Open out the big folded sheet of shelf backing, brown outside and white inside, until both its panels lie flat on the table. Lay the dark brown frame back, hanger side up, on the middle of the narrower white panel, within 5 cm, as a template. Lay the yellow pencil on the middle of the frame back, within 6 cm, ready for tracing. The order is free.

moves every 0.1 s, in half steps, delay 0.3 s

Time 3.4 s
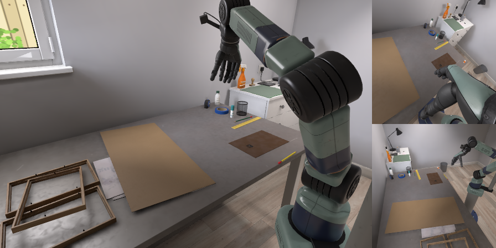C523 R531540453470595492545522587096t515488623i521606624m504606625r487607622l472604602e561522347

hold
Rm500498500
Ri498500500m500481499r500489501l500498501
Ri496500500m500456485r500458494l502476507
Ri495500500m502445462r502437467l506446496
Rm502459456r503450448l507439468
Ri498500500m502483469r502477457l505462455
Rl501489465
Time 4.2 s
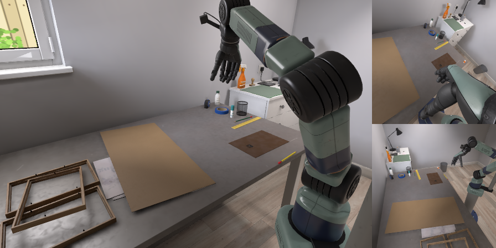C523 R531540454470595492545522587076t515488623i517605624m505552599r488550602l476562605e561522347

Rm500499494l500500486
Rt500501500i500499500m500500496r500501495l500501494
R511512504500496500500t500512501i500489501m500500497
R529530513503490499500t500514501i500488501
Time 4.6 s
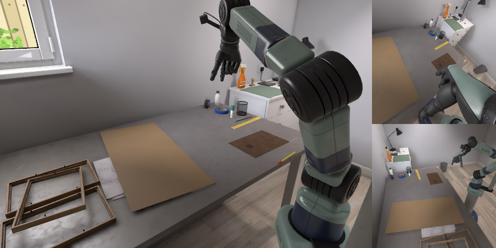C523 R531540454470595492545522587072t515488623i515605624m506544578r490539571l478538563e561522347

R555556524503482497500t500513499i500485495
R577578534506476496500t500511493i500486488
R594594540506470494500t500513485i500487483
R602604543508468494500t501511485i501490488e547478498
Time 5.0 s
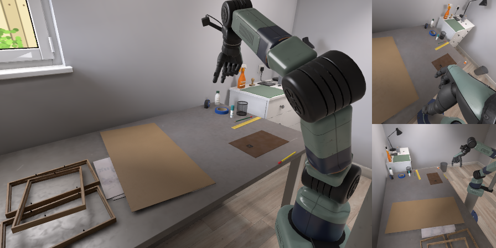C523 R537545456472595491539520590047t515503623i516588622m506544575r490540566l478539560e563521346

R605608544509466493500t501511489i501490494e550472509
R607608546509466493500t501510495i501490499e554468521
R607608545509466493500i501495500
R607608545509466493500t500503499i500497500
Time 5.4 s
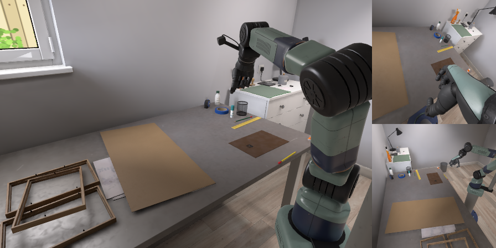C523 R552560462476596490524516596027t516517608i516575608m506544575r490540566l478539560e571517345

R607608545509468493500
R607608546509468493500
R607608546508466494500t500503500i500499500
R605608544508466494500t500501500i500497499m500500499r500500499l501500499
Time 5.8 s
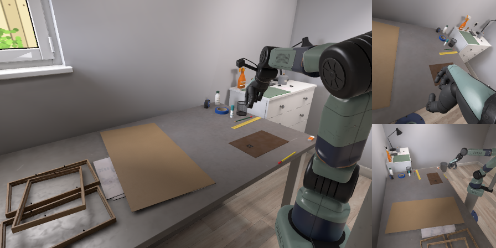C523 R570578470482598490505511599018t517523606i517569608m506544575r490540566l478539560e582510352

R605610544509466493500t501506498i502492497m500500497r500500497l501500497
R605610544509466493500t500501500i500498500m500500499r500500499l500500499
R607610545507466492500t501506499i501496499m500500498r500500498l500500499
R607608545507466492500t500499501i499504501m500500502r500500502l500500502
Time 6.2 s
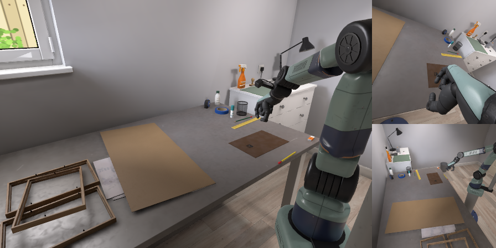C523 R588596477486599491486507599013t517526606i518565607m506544573r490540565l479539559e598504368

R607608545509466493500i499504501e606512627
R607608545509466493500t500497501
R609608545509466493500
R607606545509466493500
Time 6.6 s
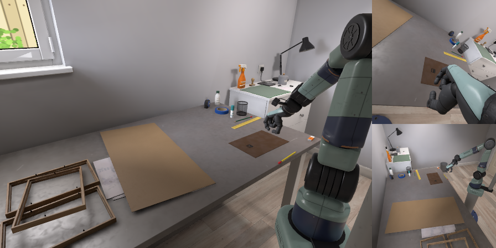C523 R608617485493600493465504594013t517527606i517567607m506544574r490540566l479539560e613503390

R604602543509466493500
R596596541509468493500
R580582533508474494500
R562562524506480496500
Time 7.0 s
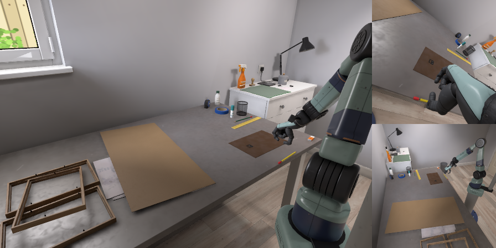C523 R624633492497600496449501586014t517527606i517568608m506544574r490540566l479539560e636511408

R539540516503488497500
hold
hold
hold
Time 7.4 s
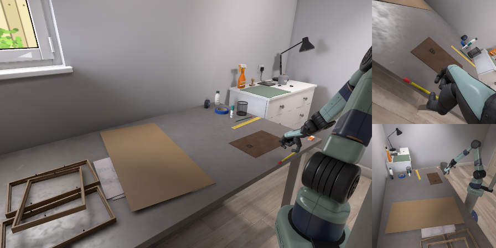C523 R636645497499600500438500579014t517527606i517568608m506544574r490540566l479539560e650520416

hold
R500502500
R499516502
R499532502500502500500
R497544503
R497546503
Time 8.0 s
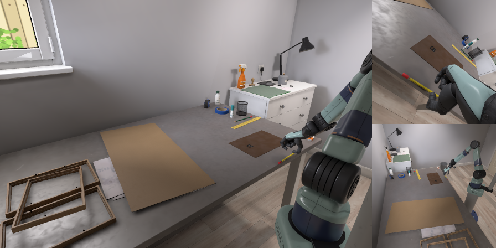C523 R637646497500600500438500578014t517527606i517568608m506544574r490540566l479539560e652521417

R499542502500502500500
R500534500
R500522500
hold
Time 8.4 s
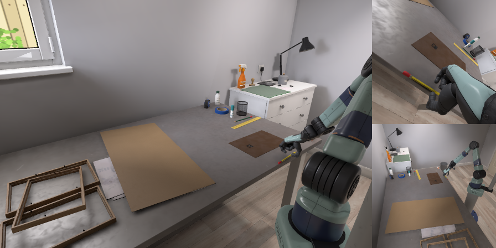C523 R637652498500600500438500579014t517527606i517568608m506544574r490540566l479539560e656526420

hold
hold
Rt500505500i500496501
hold
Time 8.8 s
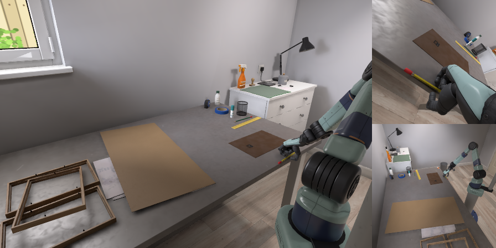C523 R637656498500600500439500579014t517527606i517567607m506544574r490540566l479539560e658528421

Ri500496500
Ri500495500
Rt500501500
Rt500497500i500496500
Rt500496500i500496500
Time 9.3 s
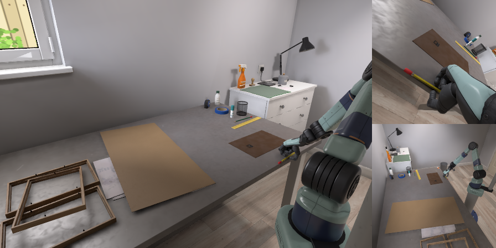C523 R637656498500600500439500579007t517531606i518564607m506544574r490540566l479539560e658528421

Ri500496500
Ri500496500
Ri500496501
Ri500496501
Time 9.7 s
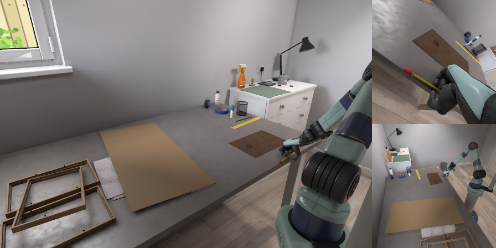C523 R637656498500600500439500579007t517529606i518559607m506544574r490540566l479539560e658528421

Ri500496500
Ri500495500
Rt500503499i500498499m500500499r500500499l500500499
Rt501505499i501498499m500500497r500500497l501500497
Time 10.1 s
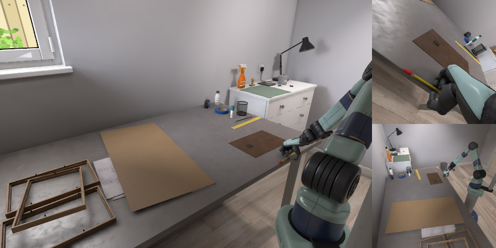C523 R637656498500600500439500579006t517528606i519555608m506543574r490540566l479539560e658528421

Rt501505499i501498499m500500497
Ri500498499m500500497r500500497l501500497
Rt500503499i500497499m500500497r500500497l501500497
Rm500500497r500500497
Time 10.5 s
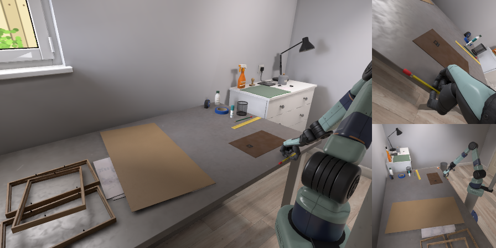C523 R637656498500600500439500579001t518532606i520552607m506544572r490540564l479539558e658528421

Rm500500497r500500497l500500498
Ri501496499m500500497r500501497l500501498
R500502500m500500497
Rm500501498
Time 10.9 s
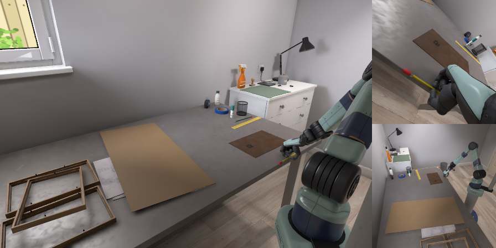C523 R637656498500600500439500579000t518534606i519552607m506544568r490540561l479539555e658528421

Ri500497498m500501498r500501499l500501499
R500502500
R500496500
R500488500
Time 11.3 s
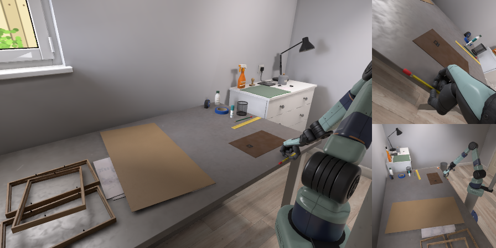C523 R637656498500600500439500579000t518534606i520551607m506544565r490541559l479540553e658528421

R500480500
R500476500
R500470500
R500464500
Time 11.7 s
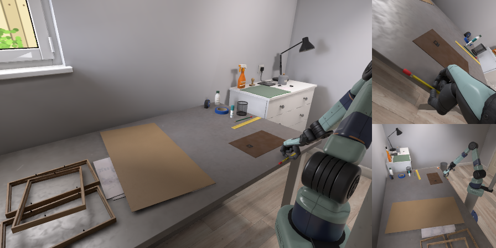C523 R637655498500600500439500579000t518534606i519552607m506545564r490541558l479541552e657527421

R500460500
R502462501
R500472500
hold
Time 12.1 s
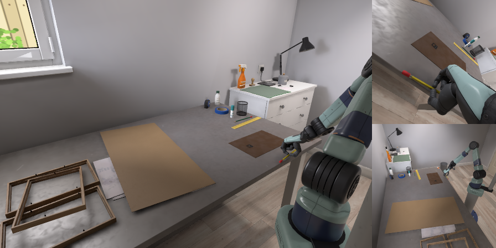C523 R637650498500600500439500579000t518534605i519552607m506545564r490541558l479541552e654523418

R500496500
hold
hold
R491492514500510500500
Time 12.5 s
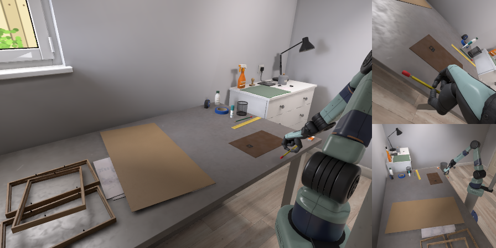C523 R637645498500600500439500579000t518534605i519552607m506545564r490541558l479541552e651521417

R481482529500522500500
R470470549500536500500
R463464561500546500500
R458464570500552500500
R455466573501556498500t499501500i501496498r499501499
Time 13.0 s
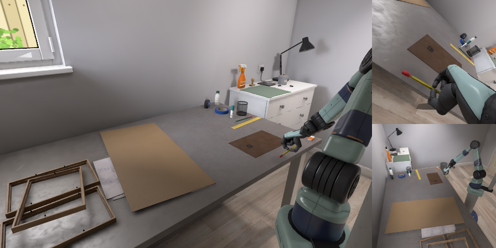C523 R635643502500600500447500585000t518534605i519552607m506545564r490541558l479541552e648519418

R455474573501558498500
R455484573501558498500
R456498571502556501500
R456508569502552501500e361516557
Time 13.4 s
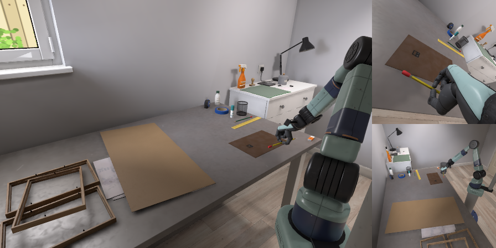C523 R628638513500600499476501597000t518534606i520551608m506545564r490542557l478541552e632516423

R459520568501552498500e351530560
R457530567501552498500e331548563
R456540569501552498500e317570562
R457548567501552498500e309592559
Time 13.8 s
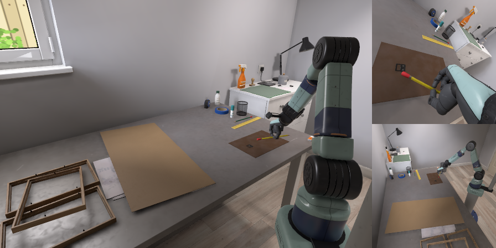C523 R622638524499600500504500600000t518534606i520551608m506545564r490542557l478541552e609518433

R463554557501542498500e338596551
R473554539501530498500e387584538
R486552522501518498500
R495548509
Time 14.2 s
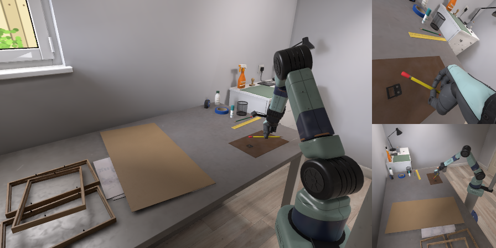C523 R614646536500600499536501593000t518534606i520551608m506545564r490542557l478541552e580531444

R499538502
hold
hold
R500502500
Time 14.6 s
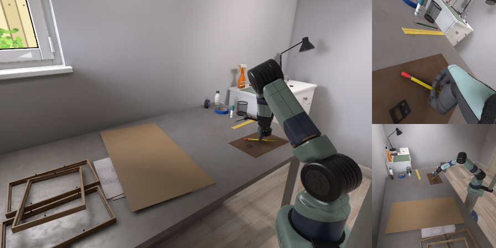C523 R612653539500600500543500590000t517534606i520551608m506545564r490542557l478541552e572539448

hold
hold
Ri500497498
Ri500499499
Rt500499500i500501500
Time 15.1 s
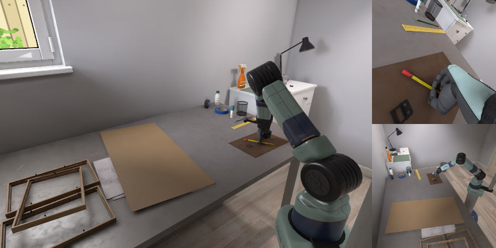C523 R612655539500600500543500590000t517534606i519552608m506545564r490542557l478541552e572540449

Rt500496500i500503500
Rt500494501i500507500m500500501r500500501
Rt499487501i498519500m500499505r500500502l500500502
Rt500491501i498516500m500499507r501497504l500499503
Rt500496500m500499507r501497504l500499503
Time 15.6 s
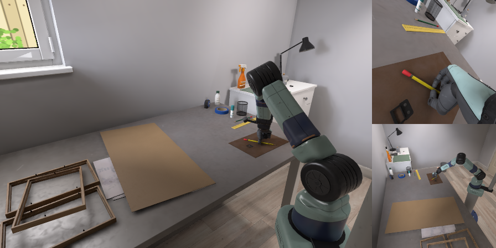C523 R612655539500600500543500590004t517531606i519555608m506545564r490542558l478541552e572540449

Rm500500505r500498504
Rt500501499l500500502
R500496500r500500502
R500482500m500500501r500500502l500500502
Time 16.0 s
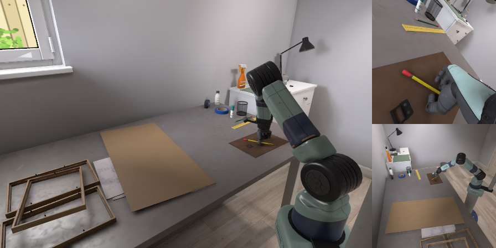C523 R612655539500600500543500590019t517523607i517571608m506543572r490539562l478540556e572540449

R500466500
R500452500r500501502l501499502
R500448500l501499502
R500454500
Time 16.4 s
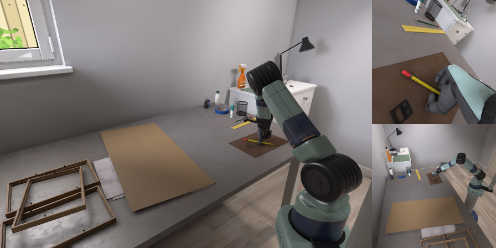C523 R612653539500600500543500590019t517523606i517571608m506543574r490539565l478540558e572539448

R500462500
R500478500
hold
hold
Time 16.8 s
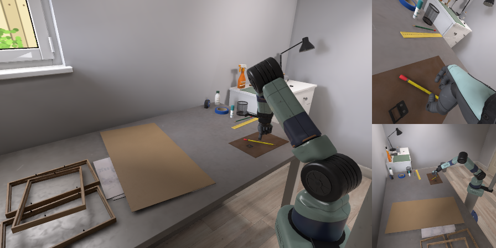C523 R612644539500600500543500590019t517523606i517571608m506543574r490540566l479539560e571535444

hold
R483498511506508506500t499494501i498507500
R465498521511518512500t498487509i497516513
R441498534518530521500t499481516i498527517
R426500542521538524500t498472514i500525512
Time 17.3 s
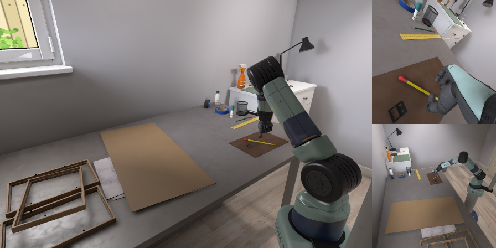C523 R612643539500600500543500590019t517523606i517571608m506543574r490540566l479539560e571535443

R416500546524544528500t499477507
R412500549525546530500t502487502i501507500
R416500546525544530500t501496500
R421500544524542528500t500498500
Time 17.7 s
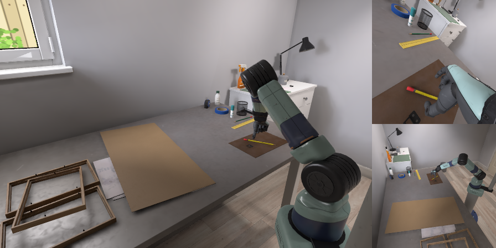C523 R600643547488598513561497579065t515493623i515603624m506543574r490540566l479539560e560542443

R434500536518534521500
R453500526514524515500
R473498516507514509500
hold
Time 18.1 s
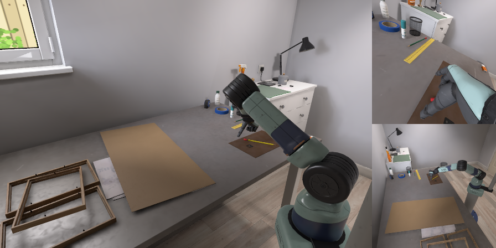C523 R588643554478593528577498564070t515488623i515604624m506543574r490540566l479539560e546554440

hold
hold
hold
hold
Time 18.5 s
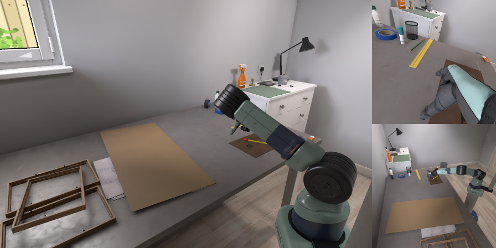C523 R583643557476591534582500557071t515487623i515604624m506543574r490540566l479539560e542558439

R501504498
R501518498
R501532498
R501544498
R503546497
R508538490
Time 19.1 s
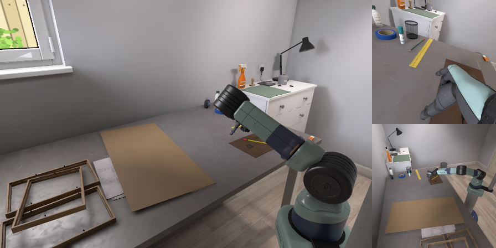C523 R583645557476591534582500557071t515487623i515604624m506543574r490540566l479539560e542559440

R515528482
R524514475
R535506472
R549502469
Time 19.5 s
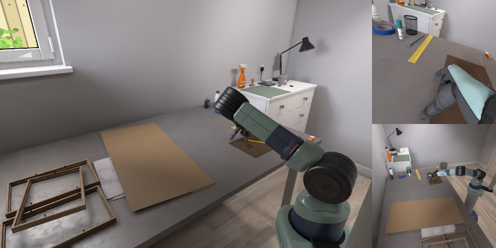C523 R584652555476591534582500557071t515487623i515604624m506543574r490540566l479539560e543561442

R561502466i499502499
R568500465t499501500
R570500465
R570500465t498501500i499503498
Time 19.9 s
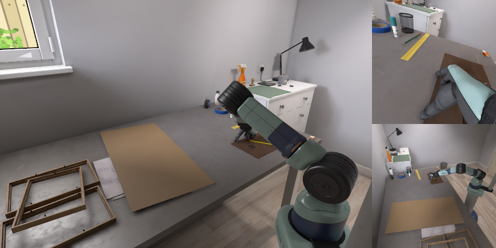C523 R591652550476591535582500557072t516487623i516604624m506543574r490540566l479539560e549554443

R570502465i499504498
R570502465
R570502465i499505498
R570502465i499506498
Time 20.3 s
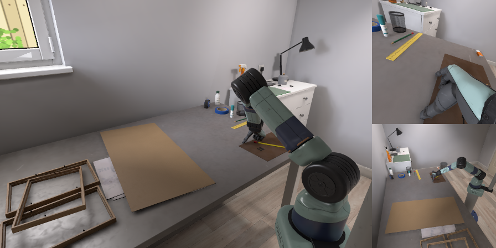C523 R603652545476591535582500557071t516487623i516603625m506543574r490540566l479539560e562543445

R570500465t498502500
R567500467i499504498
R562500469t497502500
R558500470t497502500i499500500
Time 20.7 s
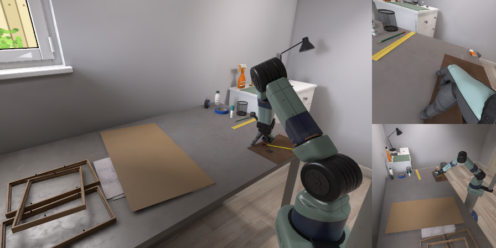C523 R614652539476591535582500557074t516487622i515608623m506543574r490540566l479539560e579534447

R552500472t497502500i500498501
R538498484t497503500i500497501
R520492497t498504500i501497501
R504478506t498503501i500498501
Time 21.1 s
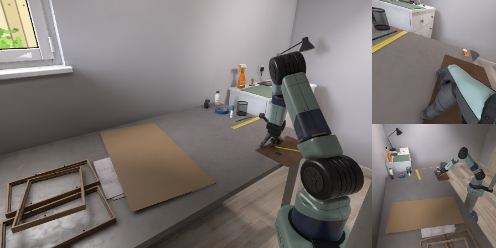C523 R624652533476591534582500557072t515489622i515609622m506543574r490540566l479539560e594529446

R497462509
R494452511t501497500
R493452508t502496500
R496466505
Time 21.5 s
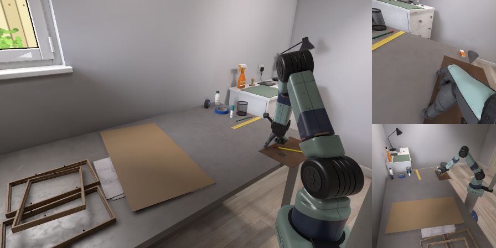C523 R627649533476591534582500557068t513492623i515606624m506543574r490540566l479539560e595527445

hold
hold
hold
hold
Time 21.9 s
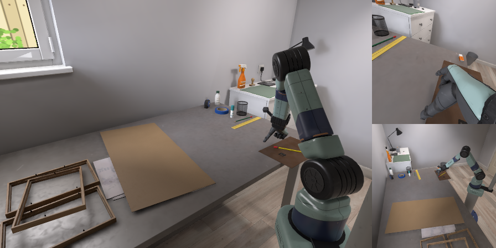C523 R626643534476591534582500557072t515488623i515605624m506543574r490540566l479539560e590525441

R476494483501494498500t500511501i500489501
R451490464503488497500
R418482437505478493500t500513500i500487499
R398478421505474491500t500510497i500487489
R380474408504468489500t500511490i501486483
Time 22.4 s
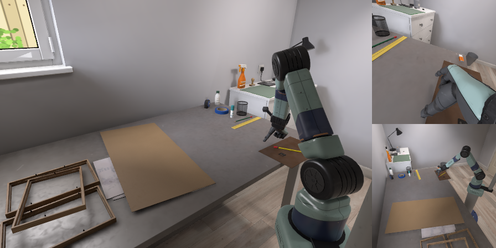C523 R623642532476591534581499559058t515497624i515596625m506543574r490540566l479539560e590524439

R373472404504468489500t500512483i501489485
R370472401504466489500t501509486i501497493e477458409
R370472401504466489500t500504492i500498498
R372472401504466489500t500502499
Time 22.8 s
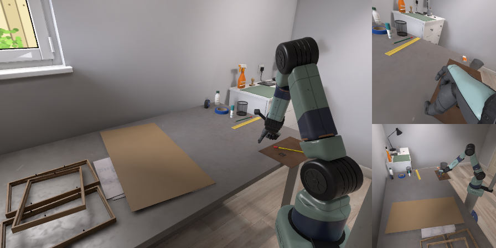C523 R604638518476591533570493571034t516511615i516578609m506543574r490540566l479539560e587516426

R369474403504466489500t500505499i501494498m500500498r500500498l500500498
R371476403505466491500t500502500i500498500m499500500r500500499l500500499
R370480401505466491500t500504498i500496499m500500498r500500498l500500499
R370482401504466489500t500499499i499503501m500500501r500500501l500500501
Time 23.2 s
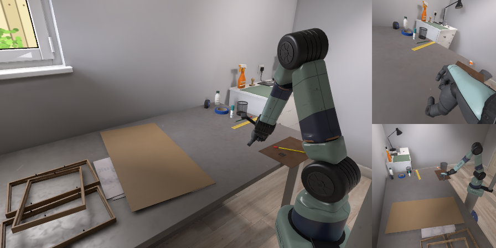C523 R582633501476592531554486583027t516517608i516575607m506543574r490540566l479539559e583510410

R368486400504466489500
R368488400504466489500
R370494399504466489500
R370498401504466489500
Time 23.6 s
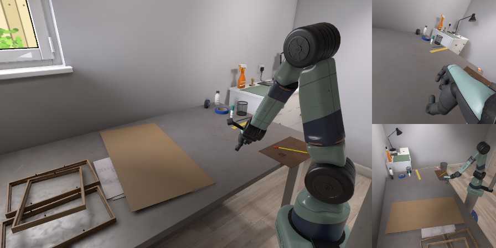C523 R560630485476593529535481592026t516519606i516575607m506543574r490540566l479539559e582507398

R368502400504466489500
R368506400506466489500
R368508400506466489500
R368514400504466489500
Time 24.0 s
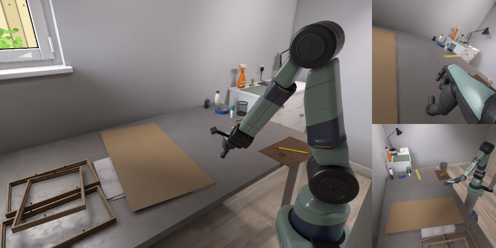C523 R538629468477594527516477596027t516518606i516576608m506543574r490540566l479539559e581507391

R368516400503466491500
R370522399503466491500e438522476
R370524399503466491500
R370528401504466489500
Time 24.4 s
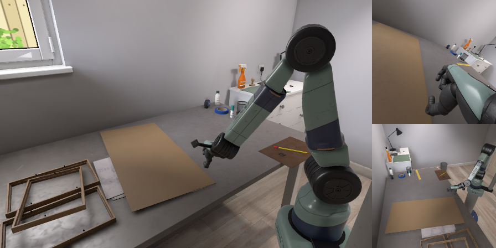C523 R515631452479594525495473596027t516518606i516576608m506543574r490540566l479539559e573509388

R370530401506466489500
R372532401506466489500
R372532401506466489500
R371532403504468489500
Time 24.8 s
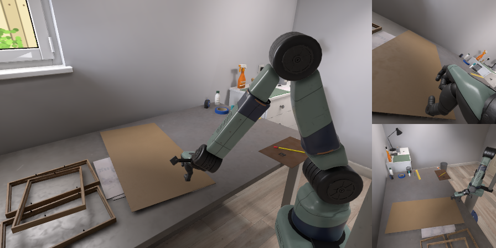C523 R494636435480595524475472593027t516518606i516576608m506543574r490540566l479539559e562514385

R372532401503468491500e433548474
R378530408503468491500e437550473
R388528414503470492500
R410522432503476492500
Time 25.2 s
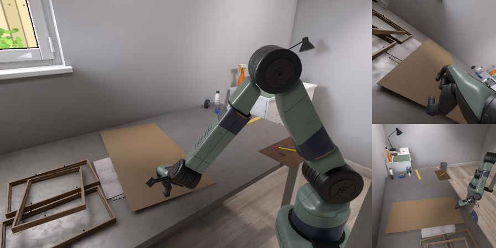C523 R469642417482596523454472584027t516518606i516576608m506543574r490540566l479539559e550521381

R433516449501484496500
R463508472503490499500
R483504488
R495502496500498500500
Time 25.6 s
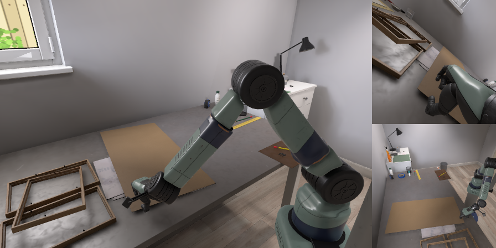C523 R455645406484596522443473577027t516518606i516576608m506543574r490540566l479539559e542529378

hold
hold
hold
R499518502
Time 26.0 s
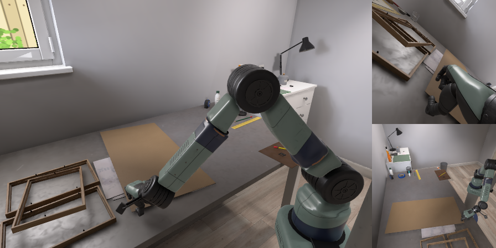C523 R453646405483596522441472576027t516518606i516576608m506543574r490540566l479539559e540530378

R499536504
R495546509
R491540514
R489526519
R491514520
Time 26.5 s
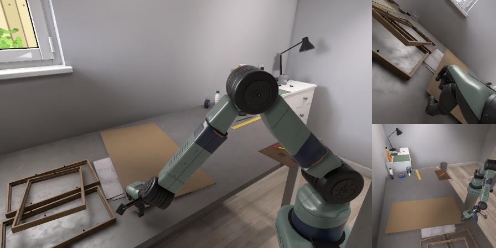C523 R453650405483596522441473576027t516518606i516576608m506543574r490540566l479539559e538532378

R491504518
R492500516
R493494513503500503500t500499500
R495488509508500507500
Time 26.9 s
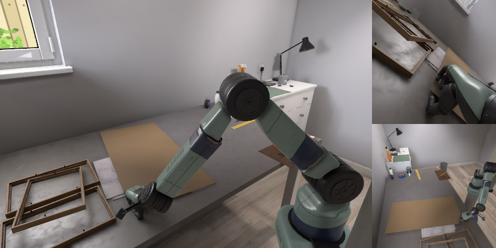C523 R451653408483596522441472576027t516518606i516576608m506543574r490540566l479539559e535535379

R498482506514500509500
R498478506515500512500
R501470504522500516500
R501464504526500522500t499501500
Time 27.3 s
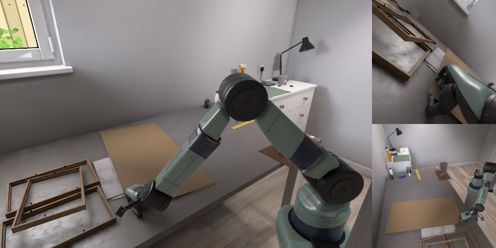C523 R450652410481595524441469575028t517516607i516576608m506543574r490540566l479539559e535535378

R501456503533500527500e500508447
R500450500536500530500t499502499e499512444
R501446498540500531500
R503446497537500532500
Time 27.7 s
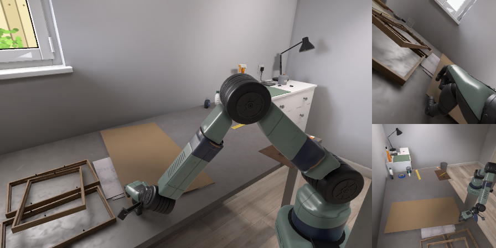C523 R450647411472589536445455570029t517516607i516576608m506543574r490540566l479539559e536535372

R508448501530502536500t499502499
R514454503519502541500
R519458507512504545500t499502499
R520460509507504547500t498502499
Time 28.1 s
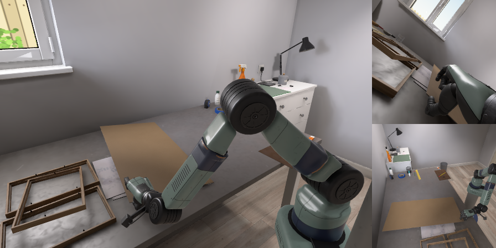C523 R450638411458573554456432558028t516517607i516576608m506543574r490540566l479539559e535538364

R525448513499508544500
R528436516492514542500t498501499
R533416520485520537500
R540402525478526532500
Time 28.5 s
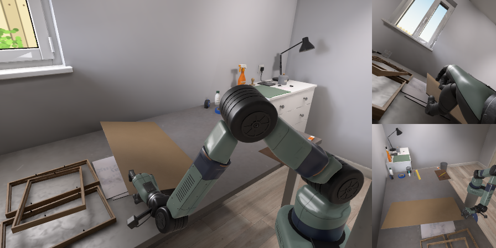C523 R452630413442556560476419553027t517518606i516576608m506543574r490540566l479539559e534540361

R547394529473528529500e568424524
R552394533469528527500
R557398537467526527500
R564402540465526526500t500500499
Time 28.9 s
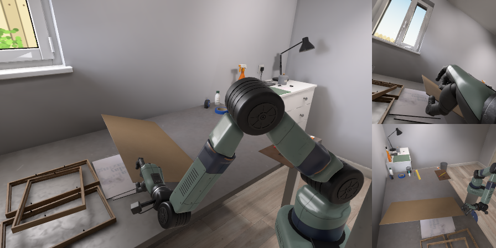C523 R458616416438548562500421561027t515518606i516576608m506543574r490540566l479539559e542531364

R570406542463524525500
R576412544464522523500t501499500
R579418547462522523500
R583422548462520523500
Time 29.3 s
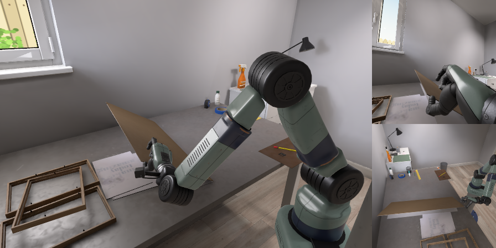C523 R469597422440551562524438575026t515518606i516576608m506543574r490540566l479539559e557517370

R588428552460518524500
R591432554459516526500
R597440556457514525500
R599446556458514523500t501500500
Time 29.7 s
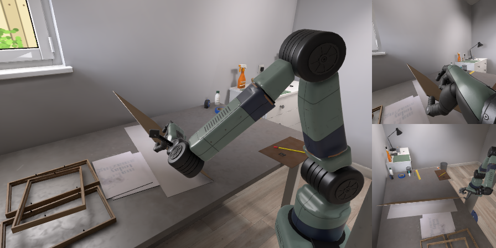C523 R483583430439555557540459582028t515517606i516576608m506543574r490540566l479539559e577507377

R603452558458512523500
R604458558458510523500
R606466561457506525500
R608474562456504527500e649516504
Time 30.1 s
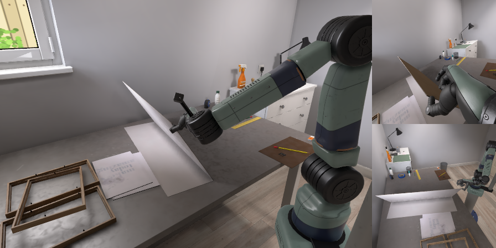C523 R497575437436558550550483585028t516517607i516576608m506543574r490540566l479539559e601503381

R609482562458502528500t501501499e646526501
R609490562462500529500e642534500
R609498562464498530500
R608506560468498531500
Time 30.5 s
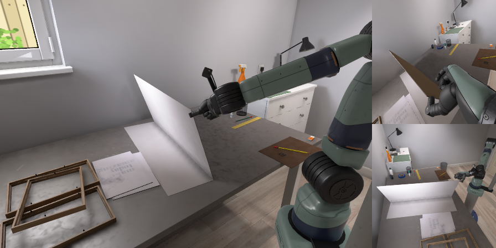C523 R515569447429558539554511583028t516517607i516576608m506543574r490540566l479539559e627504382

R608512555471496534500
R606516553475496536500t499500500
R603520551479496535500
R597524549482498534500e610576512
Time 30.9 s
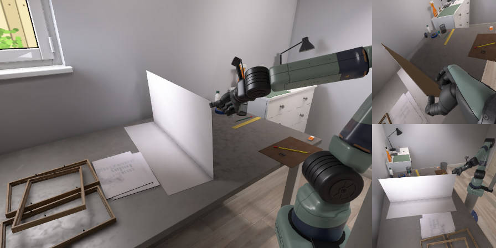C523 R533569456419552527549537579027t517518606i516576608m506543574r490540566l479539559e648512381

R589530549485500531500t500499500
R579532547486500529500
R564530542488500523500
R549526535490500518500
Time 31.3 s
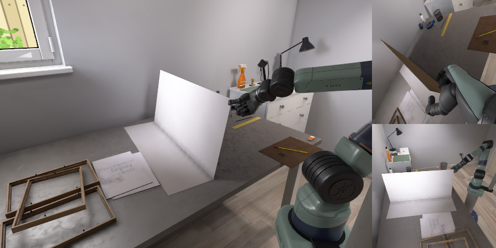C523 R550572464409537520538555574027t516518606i516576608m506543574r490540566l479539559e667524382

R528516523494500511500
Rm500501502
hold
hold
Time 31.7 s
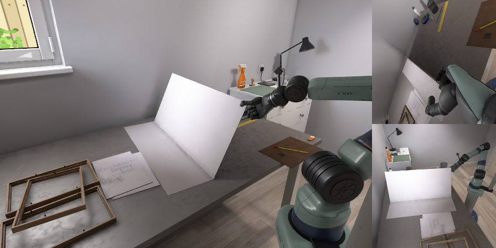C523 R560576471405525517530565570027t516517606i516576608m506543573r490540566l479539559e678534385

hold
R509500503496504505500t499494508i499510512
R525502507492510512500t499489515i499511517
R549508511486518516500t499488516m500500502
R567516515481526517500t501493509
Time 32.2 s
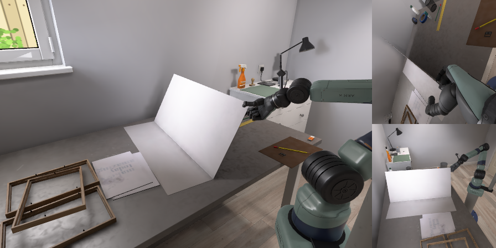C523 R561577472404524517529566569028t516517607i516577608m506544574r490540566l479539559e679535385

R576532525479532512500t501497504i500502502m500499500
R579550534479538505500m500500499
R574568541477540500500t499499500
R569578546473540497500t499499500m500500499
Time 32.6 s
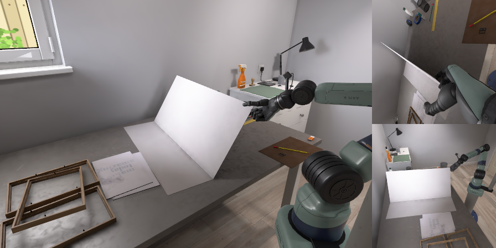C523 R570578474405517526530574560047t516505624i515590624m506544576r490540566l479539559e682539379

R562584547472538496500i501497501
R557588548470538494500
R552590546469536493500i501496501
R546594544465534492500e423438568
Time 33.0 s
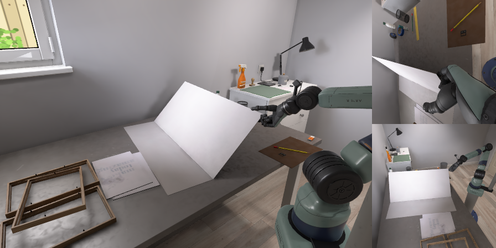C523 R582590481413521544540582541049t515504624i515593625m506544575r490540566l479539559e674530376

R540596542462532493500i500496500e434454585
R535596538462528493500i500496500e445470595
R528590533464524494500
R522584529467520492500
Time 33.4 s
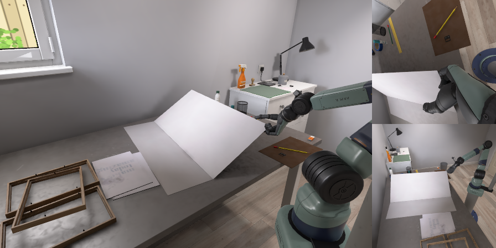C523 R592606489424533555549586516049t515503625i516591626m506543574r490540566l479539559e663520386

R515574524469516493500i499498500
R512568521472514494500
R508564520474512495500
R505564517474510495500i500499500
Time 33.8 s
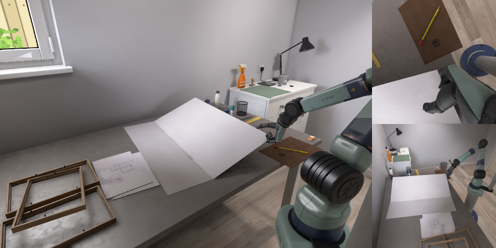C523 R597622495433547557552585491048t515503625i516590626m506543574r490540566l479539559e658520402

R503564516472508494500e498532576
R503562516472508496500e499534574
R503552510473506497500e503534563
R504542501475504498500
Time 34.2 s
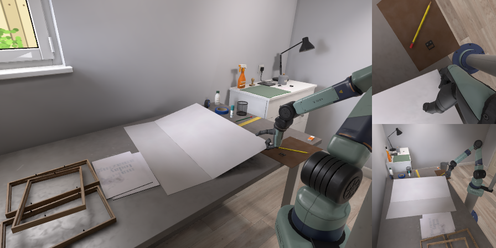C523 R599633498438557553553581475048t515503625i515590625m506543574r490540566l479539559e659525414

R508526488482502496500
R512514479487500493500
R514504473494500494500
R514496471494500494500
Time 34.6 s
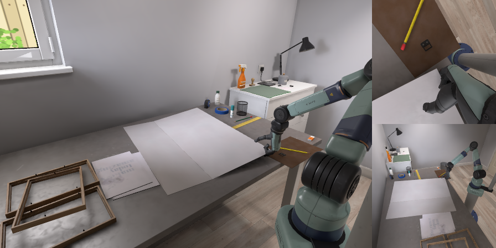C523 R600642499441566546553575461048t515503625i515590625m506543574r490540566l479539559e660530423

R515478469
R514458471
R513448475i501501500e493468447
R509450480i500501500
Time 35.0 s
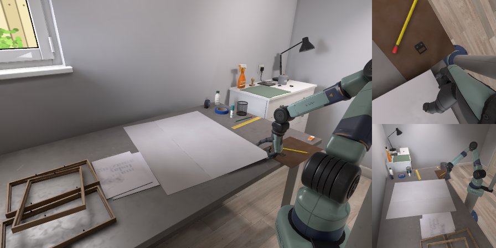C523 R602643494443570543556572458048t515503625i515589625m506543574r490540566l479539559e660528420

R505466487
R502482494i500501500
hold
hold
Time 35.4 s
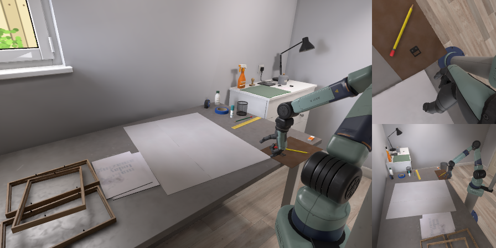C523 R604635490443571543556571457048t515503625i515590626m506543574r490540566l479539559e659524412

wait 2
Rt500498500i500502500m500500504r500500501
Rt500494500i502508500m499503520r499499514l501498505
Rt500488500i504512500m498524542r498511539l501501526
Rt500487499i505512499m498555544r495545553l497524546
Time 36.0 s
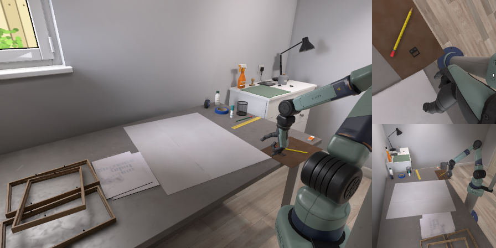C523 R605634490443570543556571457049t515503625i515591626m506543575r490540566l479539559e659523411

Rt500491498m499552528r498560540l492560538
Rt500496499i502503499m500537508r499549515l492561516
Rm500517500r501525501l497535498
Rr501513498l500512495
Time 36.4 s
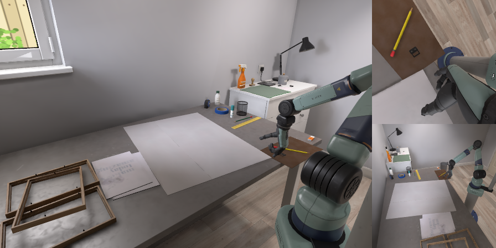C523 R605634490443570543556571457087t515490624i520604625m504580623r487565617l477549599e659523411

R503498499503500499500t500508501i500496500m500493499r500497499l501497501
R508488488511504500500t500511501i500489500m500488500r500492499l500489504
R515476476521508501500t500515501m500488500r500490499l500495502
R525462460535514504500t500512500i501493498m500488500r500489500l500492502
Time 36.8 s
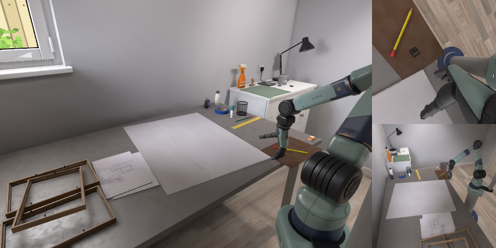C523 R605634490443570543556571457096t515490624i521601626m504603625r488603622l472599605e659523411

R530454451542518507500t500506500i500492499m500495500r500490500
R534452446547520506500t500505500i500495500m500495500r500495500
R533454448545518505500t500504500m500499500r500497500
R531458454543518505500i500498500m500497500e442472375
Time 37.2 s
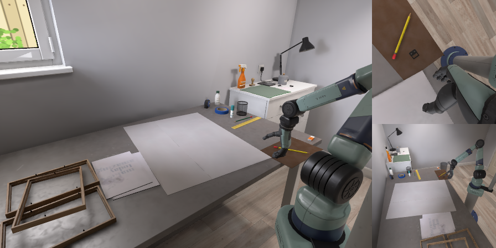C523 R607629486445563555553577464070t515505624i521590625m504589625r488590622l472589608e654516396

R531460460541518504500t500508500i500494500e448482390
R534460465541516504500t500501500i500498500m500498500e437484403
R535464474538516501500e413478429
R537468486536516500500i500502500e386470462
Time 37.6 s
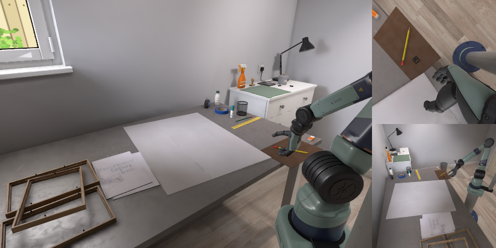C523 R613620479451545575548585480061t515509624i521585625m504586625r488585622l472587609e644510374

R537472496534516499500e372468495
R546478514534518495500t500499500e359466545
R560484540534520489500
R577492565531520485500
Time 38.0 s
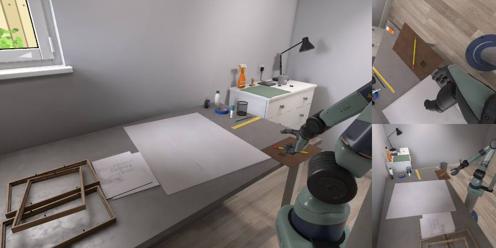C523 R619613475459527587547588495059t515510624i521584625m504585625r488585622l472587609e627506365

R590506575522516491500e373504695
R597518573511510498500e408524699
R602536553497500509500e463536682
R603548532486492522500e508542662
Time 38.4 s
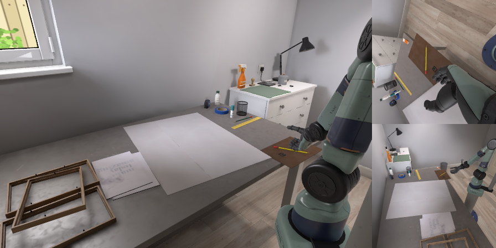C523 R629610482469512594552585506060t515510624i521584625m504585625r488585622l472587609e603503387

R604556507476484532500e543548647
R601560489470480538500
R597566479466478541500
R592574475468476544500
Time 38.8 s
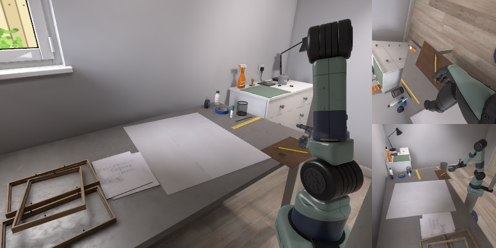C523 R646616491468511594547588505060t515510624i521584625m504585625r488585622l472587609e601509416

R579586479472476543500
R562600488481480540500
R536608500494486534500e609610592
R513608511506492525500e593604573
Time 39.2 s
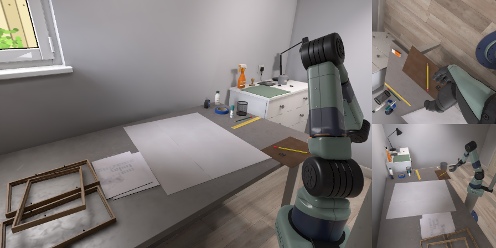C523 R662627488453518586524597493060t515510624i521584625m504585625r488585622l472587609e617522438

R497598516513496517500e574590556
R490580516513498511500
R492558512511500506500
R495532507
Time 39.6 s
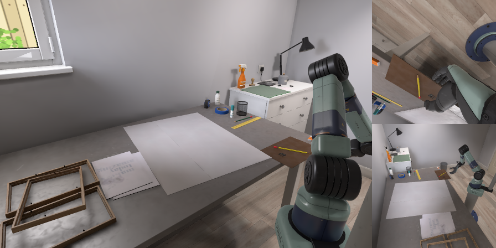C523 R667645488443511581506599491060t515510624i521584625m504585625r488585622l472587609e634539452

hold
hold
hold
R492502512502500501500t500505500i500495500m500495500r500496500l500494500
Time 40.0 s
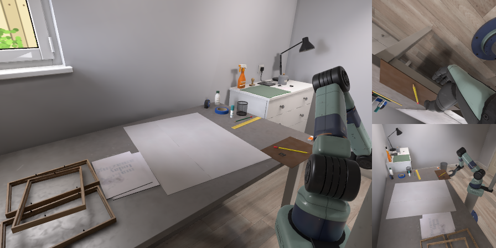C523 R666654490442504582502600497060t515510624i521584625m504585625r488585622l472587609e639545455

R483502524503500503500r500495500l500493500
R475504534505500504500t500505500i500495500m500495500r500495500l500494500
R472502537505500504500t500504500i500495500m500495500r500495500l500494500
R472502537505500504500t500504500i500495500m500495500r500495500l500494500
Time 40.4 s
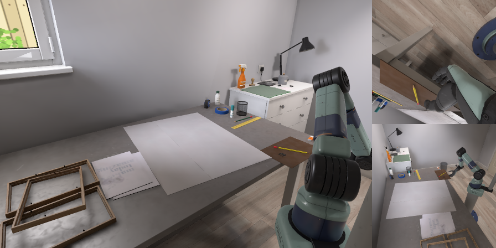C523 R665654491442503582502600498053t515513624i521580625m504581625r488582622l472581609e638546455

R472502537505500504500t500504500i500495500m500495500r500495500l500494500
R475504534505500504500t500504500i500495500m500495500r500495500l500494500
R479504531t500504500i500495500m500495500r500494500l500494500
R484502520t500504500i500495500m500495500r500494500l500495500
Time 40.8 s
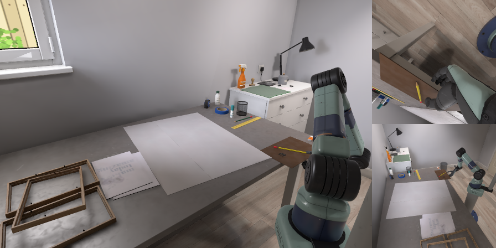C523 R660654497442499582499600501042t515517624i521575625m504575625r488576622l472574609e637546456

R492500510502500501500t500504500i500495500m500495500r500494500l500495500
Rt500505500i500495500m500495500r500494500l500495500e494504504
Rt500505500i500495500m500495500r500494500l501495500
Rt499505500i500495500m500495500r500494500l501495500
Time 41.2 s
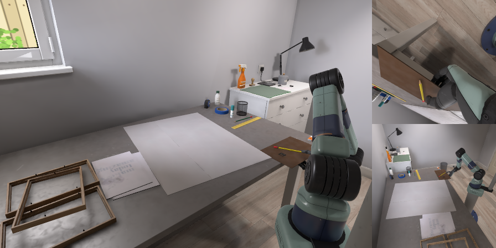C523 R658655501442497582498600502031t515522624i521568625m504569625r488569622l472568609e636547457

Rt499505500i500495500m500495500r500494500l500496500
Rt500505500i500495500m500495500r500494500l500496500
Rt500505500i500495500m500495500r500494500l500496500
Rt500505500i500495500m500495500r500494500l500496500
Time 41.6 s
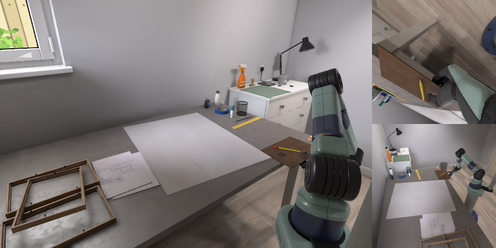C523 R658654501442496582498600503019t515528625i521562625m504563625r488561622l473561609e635547457

Rt500505500i500495500m500495500r500494500l500496500
Rt500505500i500495500m500495500l500496500
Rt500506500i500494500m500495500r500499499l500497500
Rt500506500m500495500l500498500
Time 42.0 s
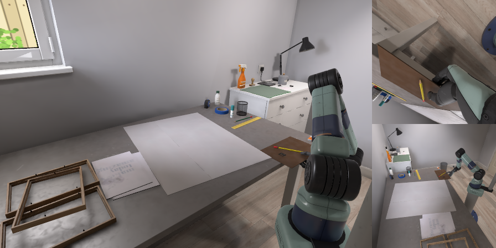C523 R658655501442496582498600503007t515534625i521556626m504556626r487554622l472556609e635547457

Rt500506500i500498500m500499500
Rt501508497i500494498m500497498r500499499l500495500
Rt502520491i499487494m500494496r500498499
Rt504530484i498480491m501490494r501496498l501498500
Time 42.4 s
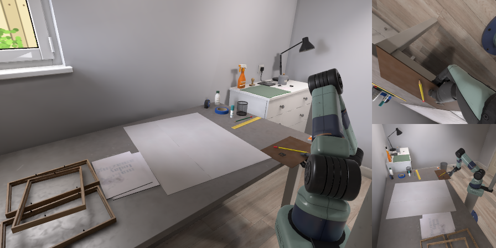C523 R658655501442496582498600503000t515538625i521553626m504553627r487554622l472553609e635547457

Rt504533483i498481491m501490495l502498499
R507496505i498481491l502497499
R517490512501500503500r500498499l501498499
R524474517503500503500
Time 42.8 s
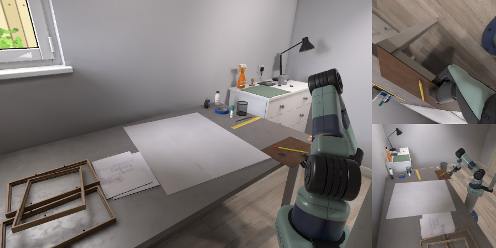C523 R657655501442496582498600503000t515540624i521552626m505552625r488552621l472551609e635547457

R521452514505500504500l501498499
R514430509505502504500
R509416505
R503420503503500503500e477450469
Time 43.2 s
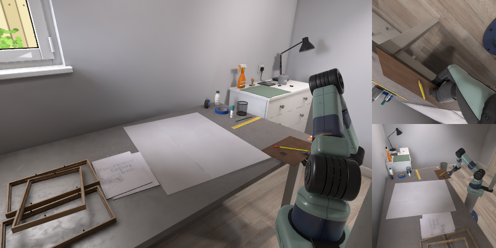C523 R661650504442494581497600505000t515540624i521552626m505552625r488552620l473550609e636546456

R501432503503500503500
R500454500
R500474500
hold
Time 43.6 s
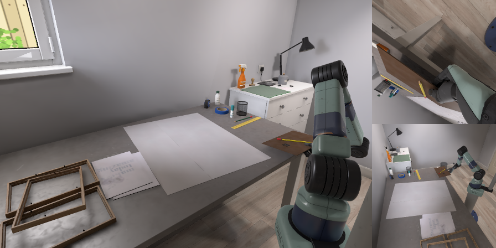C523 R661638504443492582496600506000t515540624i521552626m505552625r488552620l473549609e633538451

hold
hold
R473496505502492501500
R442492509502482501500
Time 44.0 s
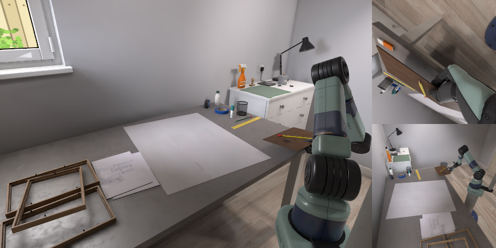C523 R661635504443492582495600507000t515540624i521552626m505552625r488552620l473549609e632536449

R404488515502472501500
R381486519500466500500e447484500
R367484521500460500500e439484499
R360484523500458500500e438486501
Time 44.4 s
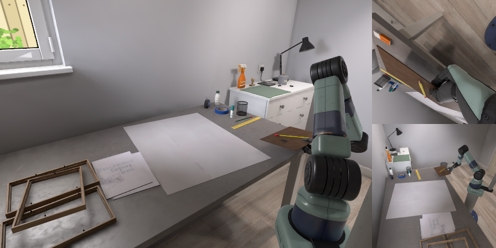C523 R654634505437491577495600507000t515540624i521552626m505552625r488552620l473549609e629534449

R360484523500458500500e442486496
R358484522500460500500e442488496
R358484522500460500500
R358486522502460501500
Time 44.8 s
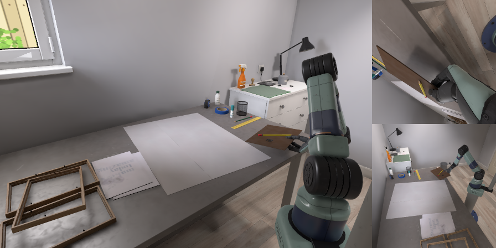C523 R630631509421492560493600505000t515540624i521552626m505552625r488552620l473549609e619531449

R358486524502460501500
R358488524500460500500e444500501
R356488523500462500500e442504503
R356490523500464500500e443508505
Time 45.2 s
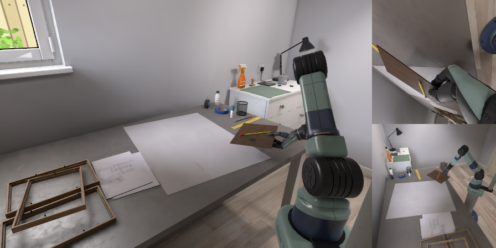C523 R606629512409491540492600504000t515540624i521552626m505552625r488552620l473549609e610530448

R355492521499464502500e447510507
R356492523500466500500e446514508
R354494522500466500500i498480490r500500501e445520510
R354496522500468500500e447524511
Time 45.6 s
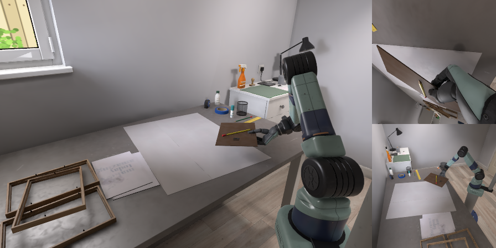C523 R582627515402492520492600502000t515540624i521552626m505552625r488552620l473549609e600531449

R354498522500470500500e447528513
R355500521500470500500r500497499e446532515
R355500521500472500500e445538517
R354502522500472500500e445544519
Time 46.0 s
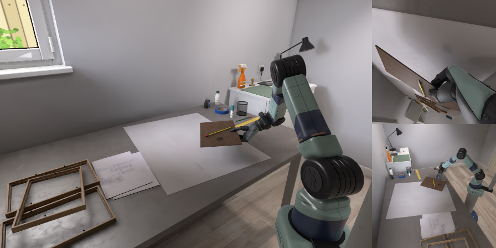C523 R554626519400492498492600500000t516540624i522551626m505552625r488552621l473549609e591534451

R354504522500474500500e444550520
R354506522502474501500e443556522
R353506520502474501500e443564522
R353506520500476500500e444572525
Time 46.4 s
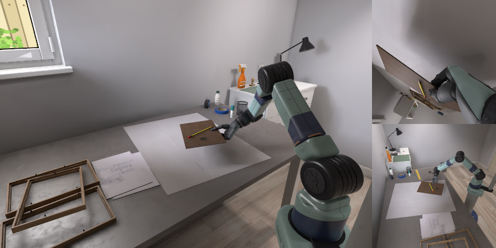C523 R532627522402493484493600499000t516540624i522551626m505552625r487551621l473549609e582541454

R353506520500476500500e444584525
R355506521500476500500
R357510521501476498500
R365514520502478494500
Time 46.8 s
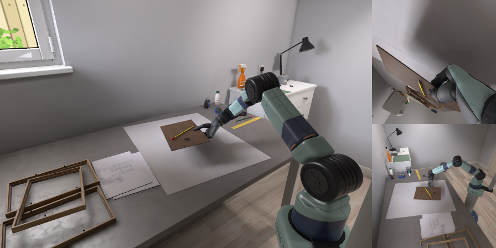C523 R508628525405493469493600498000t516540624i522551626m505552625r487551621l473549609e572553458

R391528514508482484500
R423540509516488472500
R458548504518494466500
R480546503518498466500
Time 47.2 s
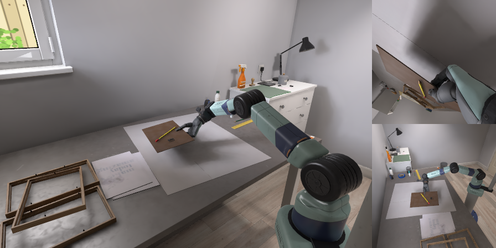C523 R485631528410497456498600499000t516540624i522551626m505552625r487551621l473549609e564573463

R495538502514500473500
R497524501511500481500
R502514501
R500506500i497481491m500492496r501497499
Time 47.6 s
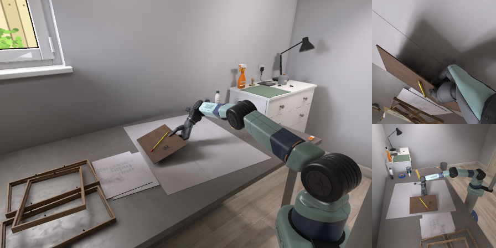C523 R480640528413520454518598509000t516540624i522551626m505552625r487551621l473549609e558580461

R500502500501502498500
R500500500
hold
hold
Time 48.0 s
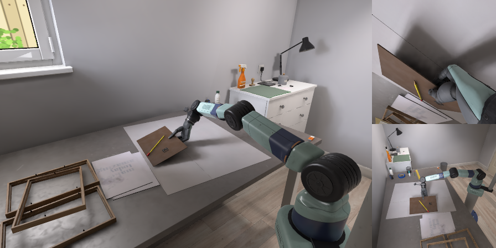C523 R480641529414524455521597511000t516540624i522551626m505552625r488551621l473550609e557580460

hold
R501500498503500492500t502517493i498490496m500496498r500498499l501499500
R499498496508500484500t500501500i500499500m500499500r500499500l499500500
R496498492514500473500t500498500i500502500m500502500r500502500l500502500
R495496490517500466500t500496500i501504500m500504500r500504500l500503500
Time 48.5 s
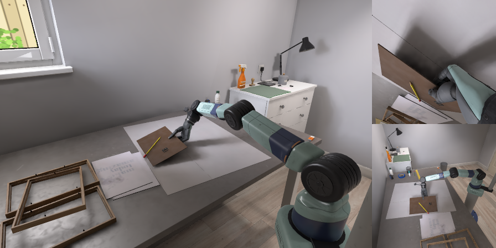C523 R480641529414524455521597512000t516540624i522551626m505552625r488551621l473550609e557579460

R495498490520500461500t500491499i501513499m500507498r500514501l500514500
R496498492522500457500t500477499i500527498m500519500r500521500l501529499
R498504495524500456500t500473500i499532498m500523501r500524500l502534498
R499508497524500456500t500481500i499521499m500520500l500523499
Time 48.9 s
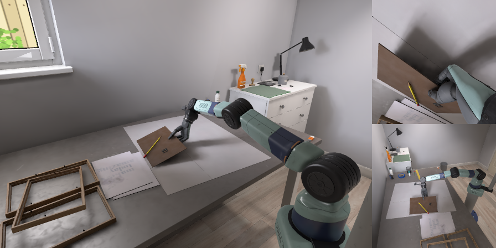C523 R480642528419540458536592519003t516535625i522552626m505555625r487554622l473553609e551575455

R501508498524500457500i499509500m499515499r500512500l500510499
R504508501520500462500l500502500
R514506507514500471500m499503500l500499500
R523500512509500480500l499498501
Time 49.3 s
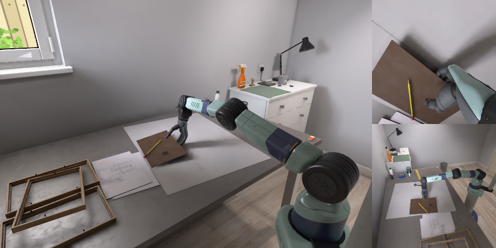C523 R480643527432565465557576530057t515510624i522584625m505579625r487580622l473589608e544576450

R534482518507500487500
R539460520i500499500
R547438517e507456492
R554424509
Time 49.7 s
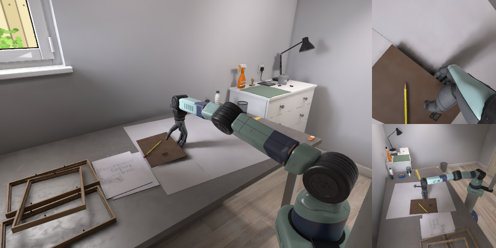C523 R484644529445578471569562536061t515509624i521585625m504585625r487585622l472588609e543578449

R563414495
R570406482
R575404474
R572408470
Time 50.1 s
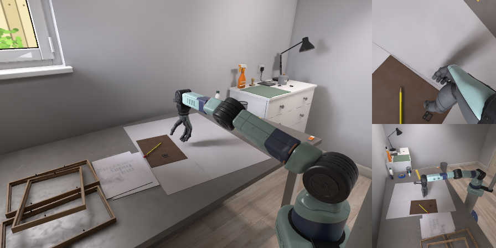C523 R491634531445579472570562537061t516509624i521584625m504585625r487585622l472587609e544568446

R562424475
R545442480
R527466489
hold
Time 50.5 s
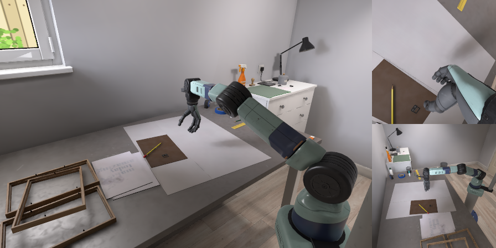C523 R505617526445579472570562537061t516509624i521584625m504585625r487585622l472587609e546551438

hold
hold
R500500500
hold
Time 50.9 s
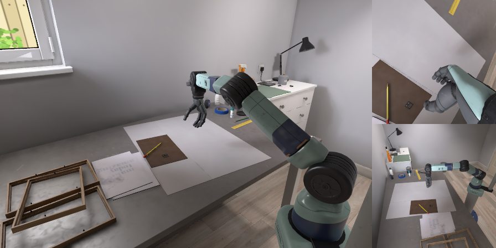C523 R508613525445579472570562537061t516509624i521584625m504585625r487585622l472587609e547547436

hold
hold
hold
hold
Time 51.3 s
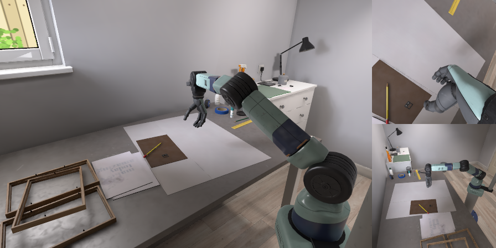C523 R508613525446579472570561537061t516509624i521584625m504585625r487585622l472587609e547547436

hold
hold
hold
hold
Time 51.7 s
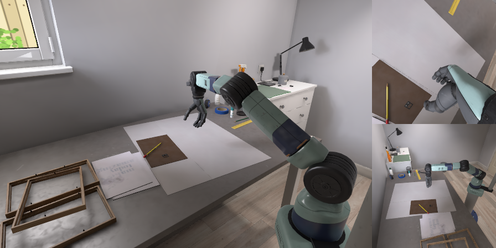C523 R508613525446579472570561537061t516509624i521584625m504585625r487585622l472587609e547547436

done
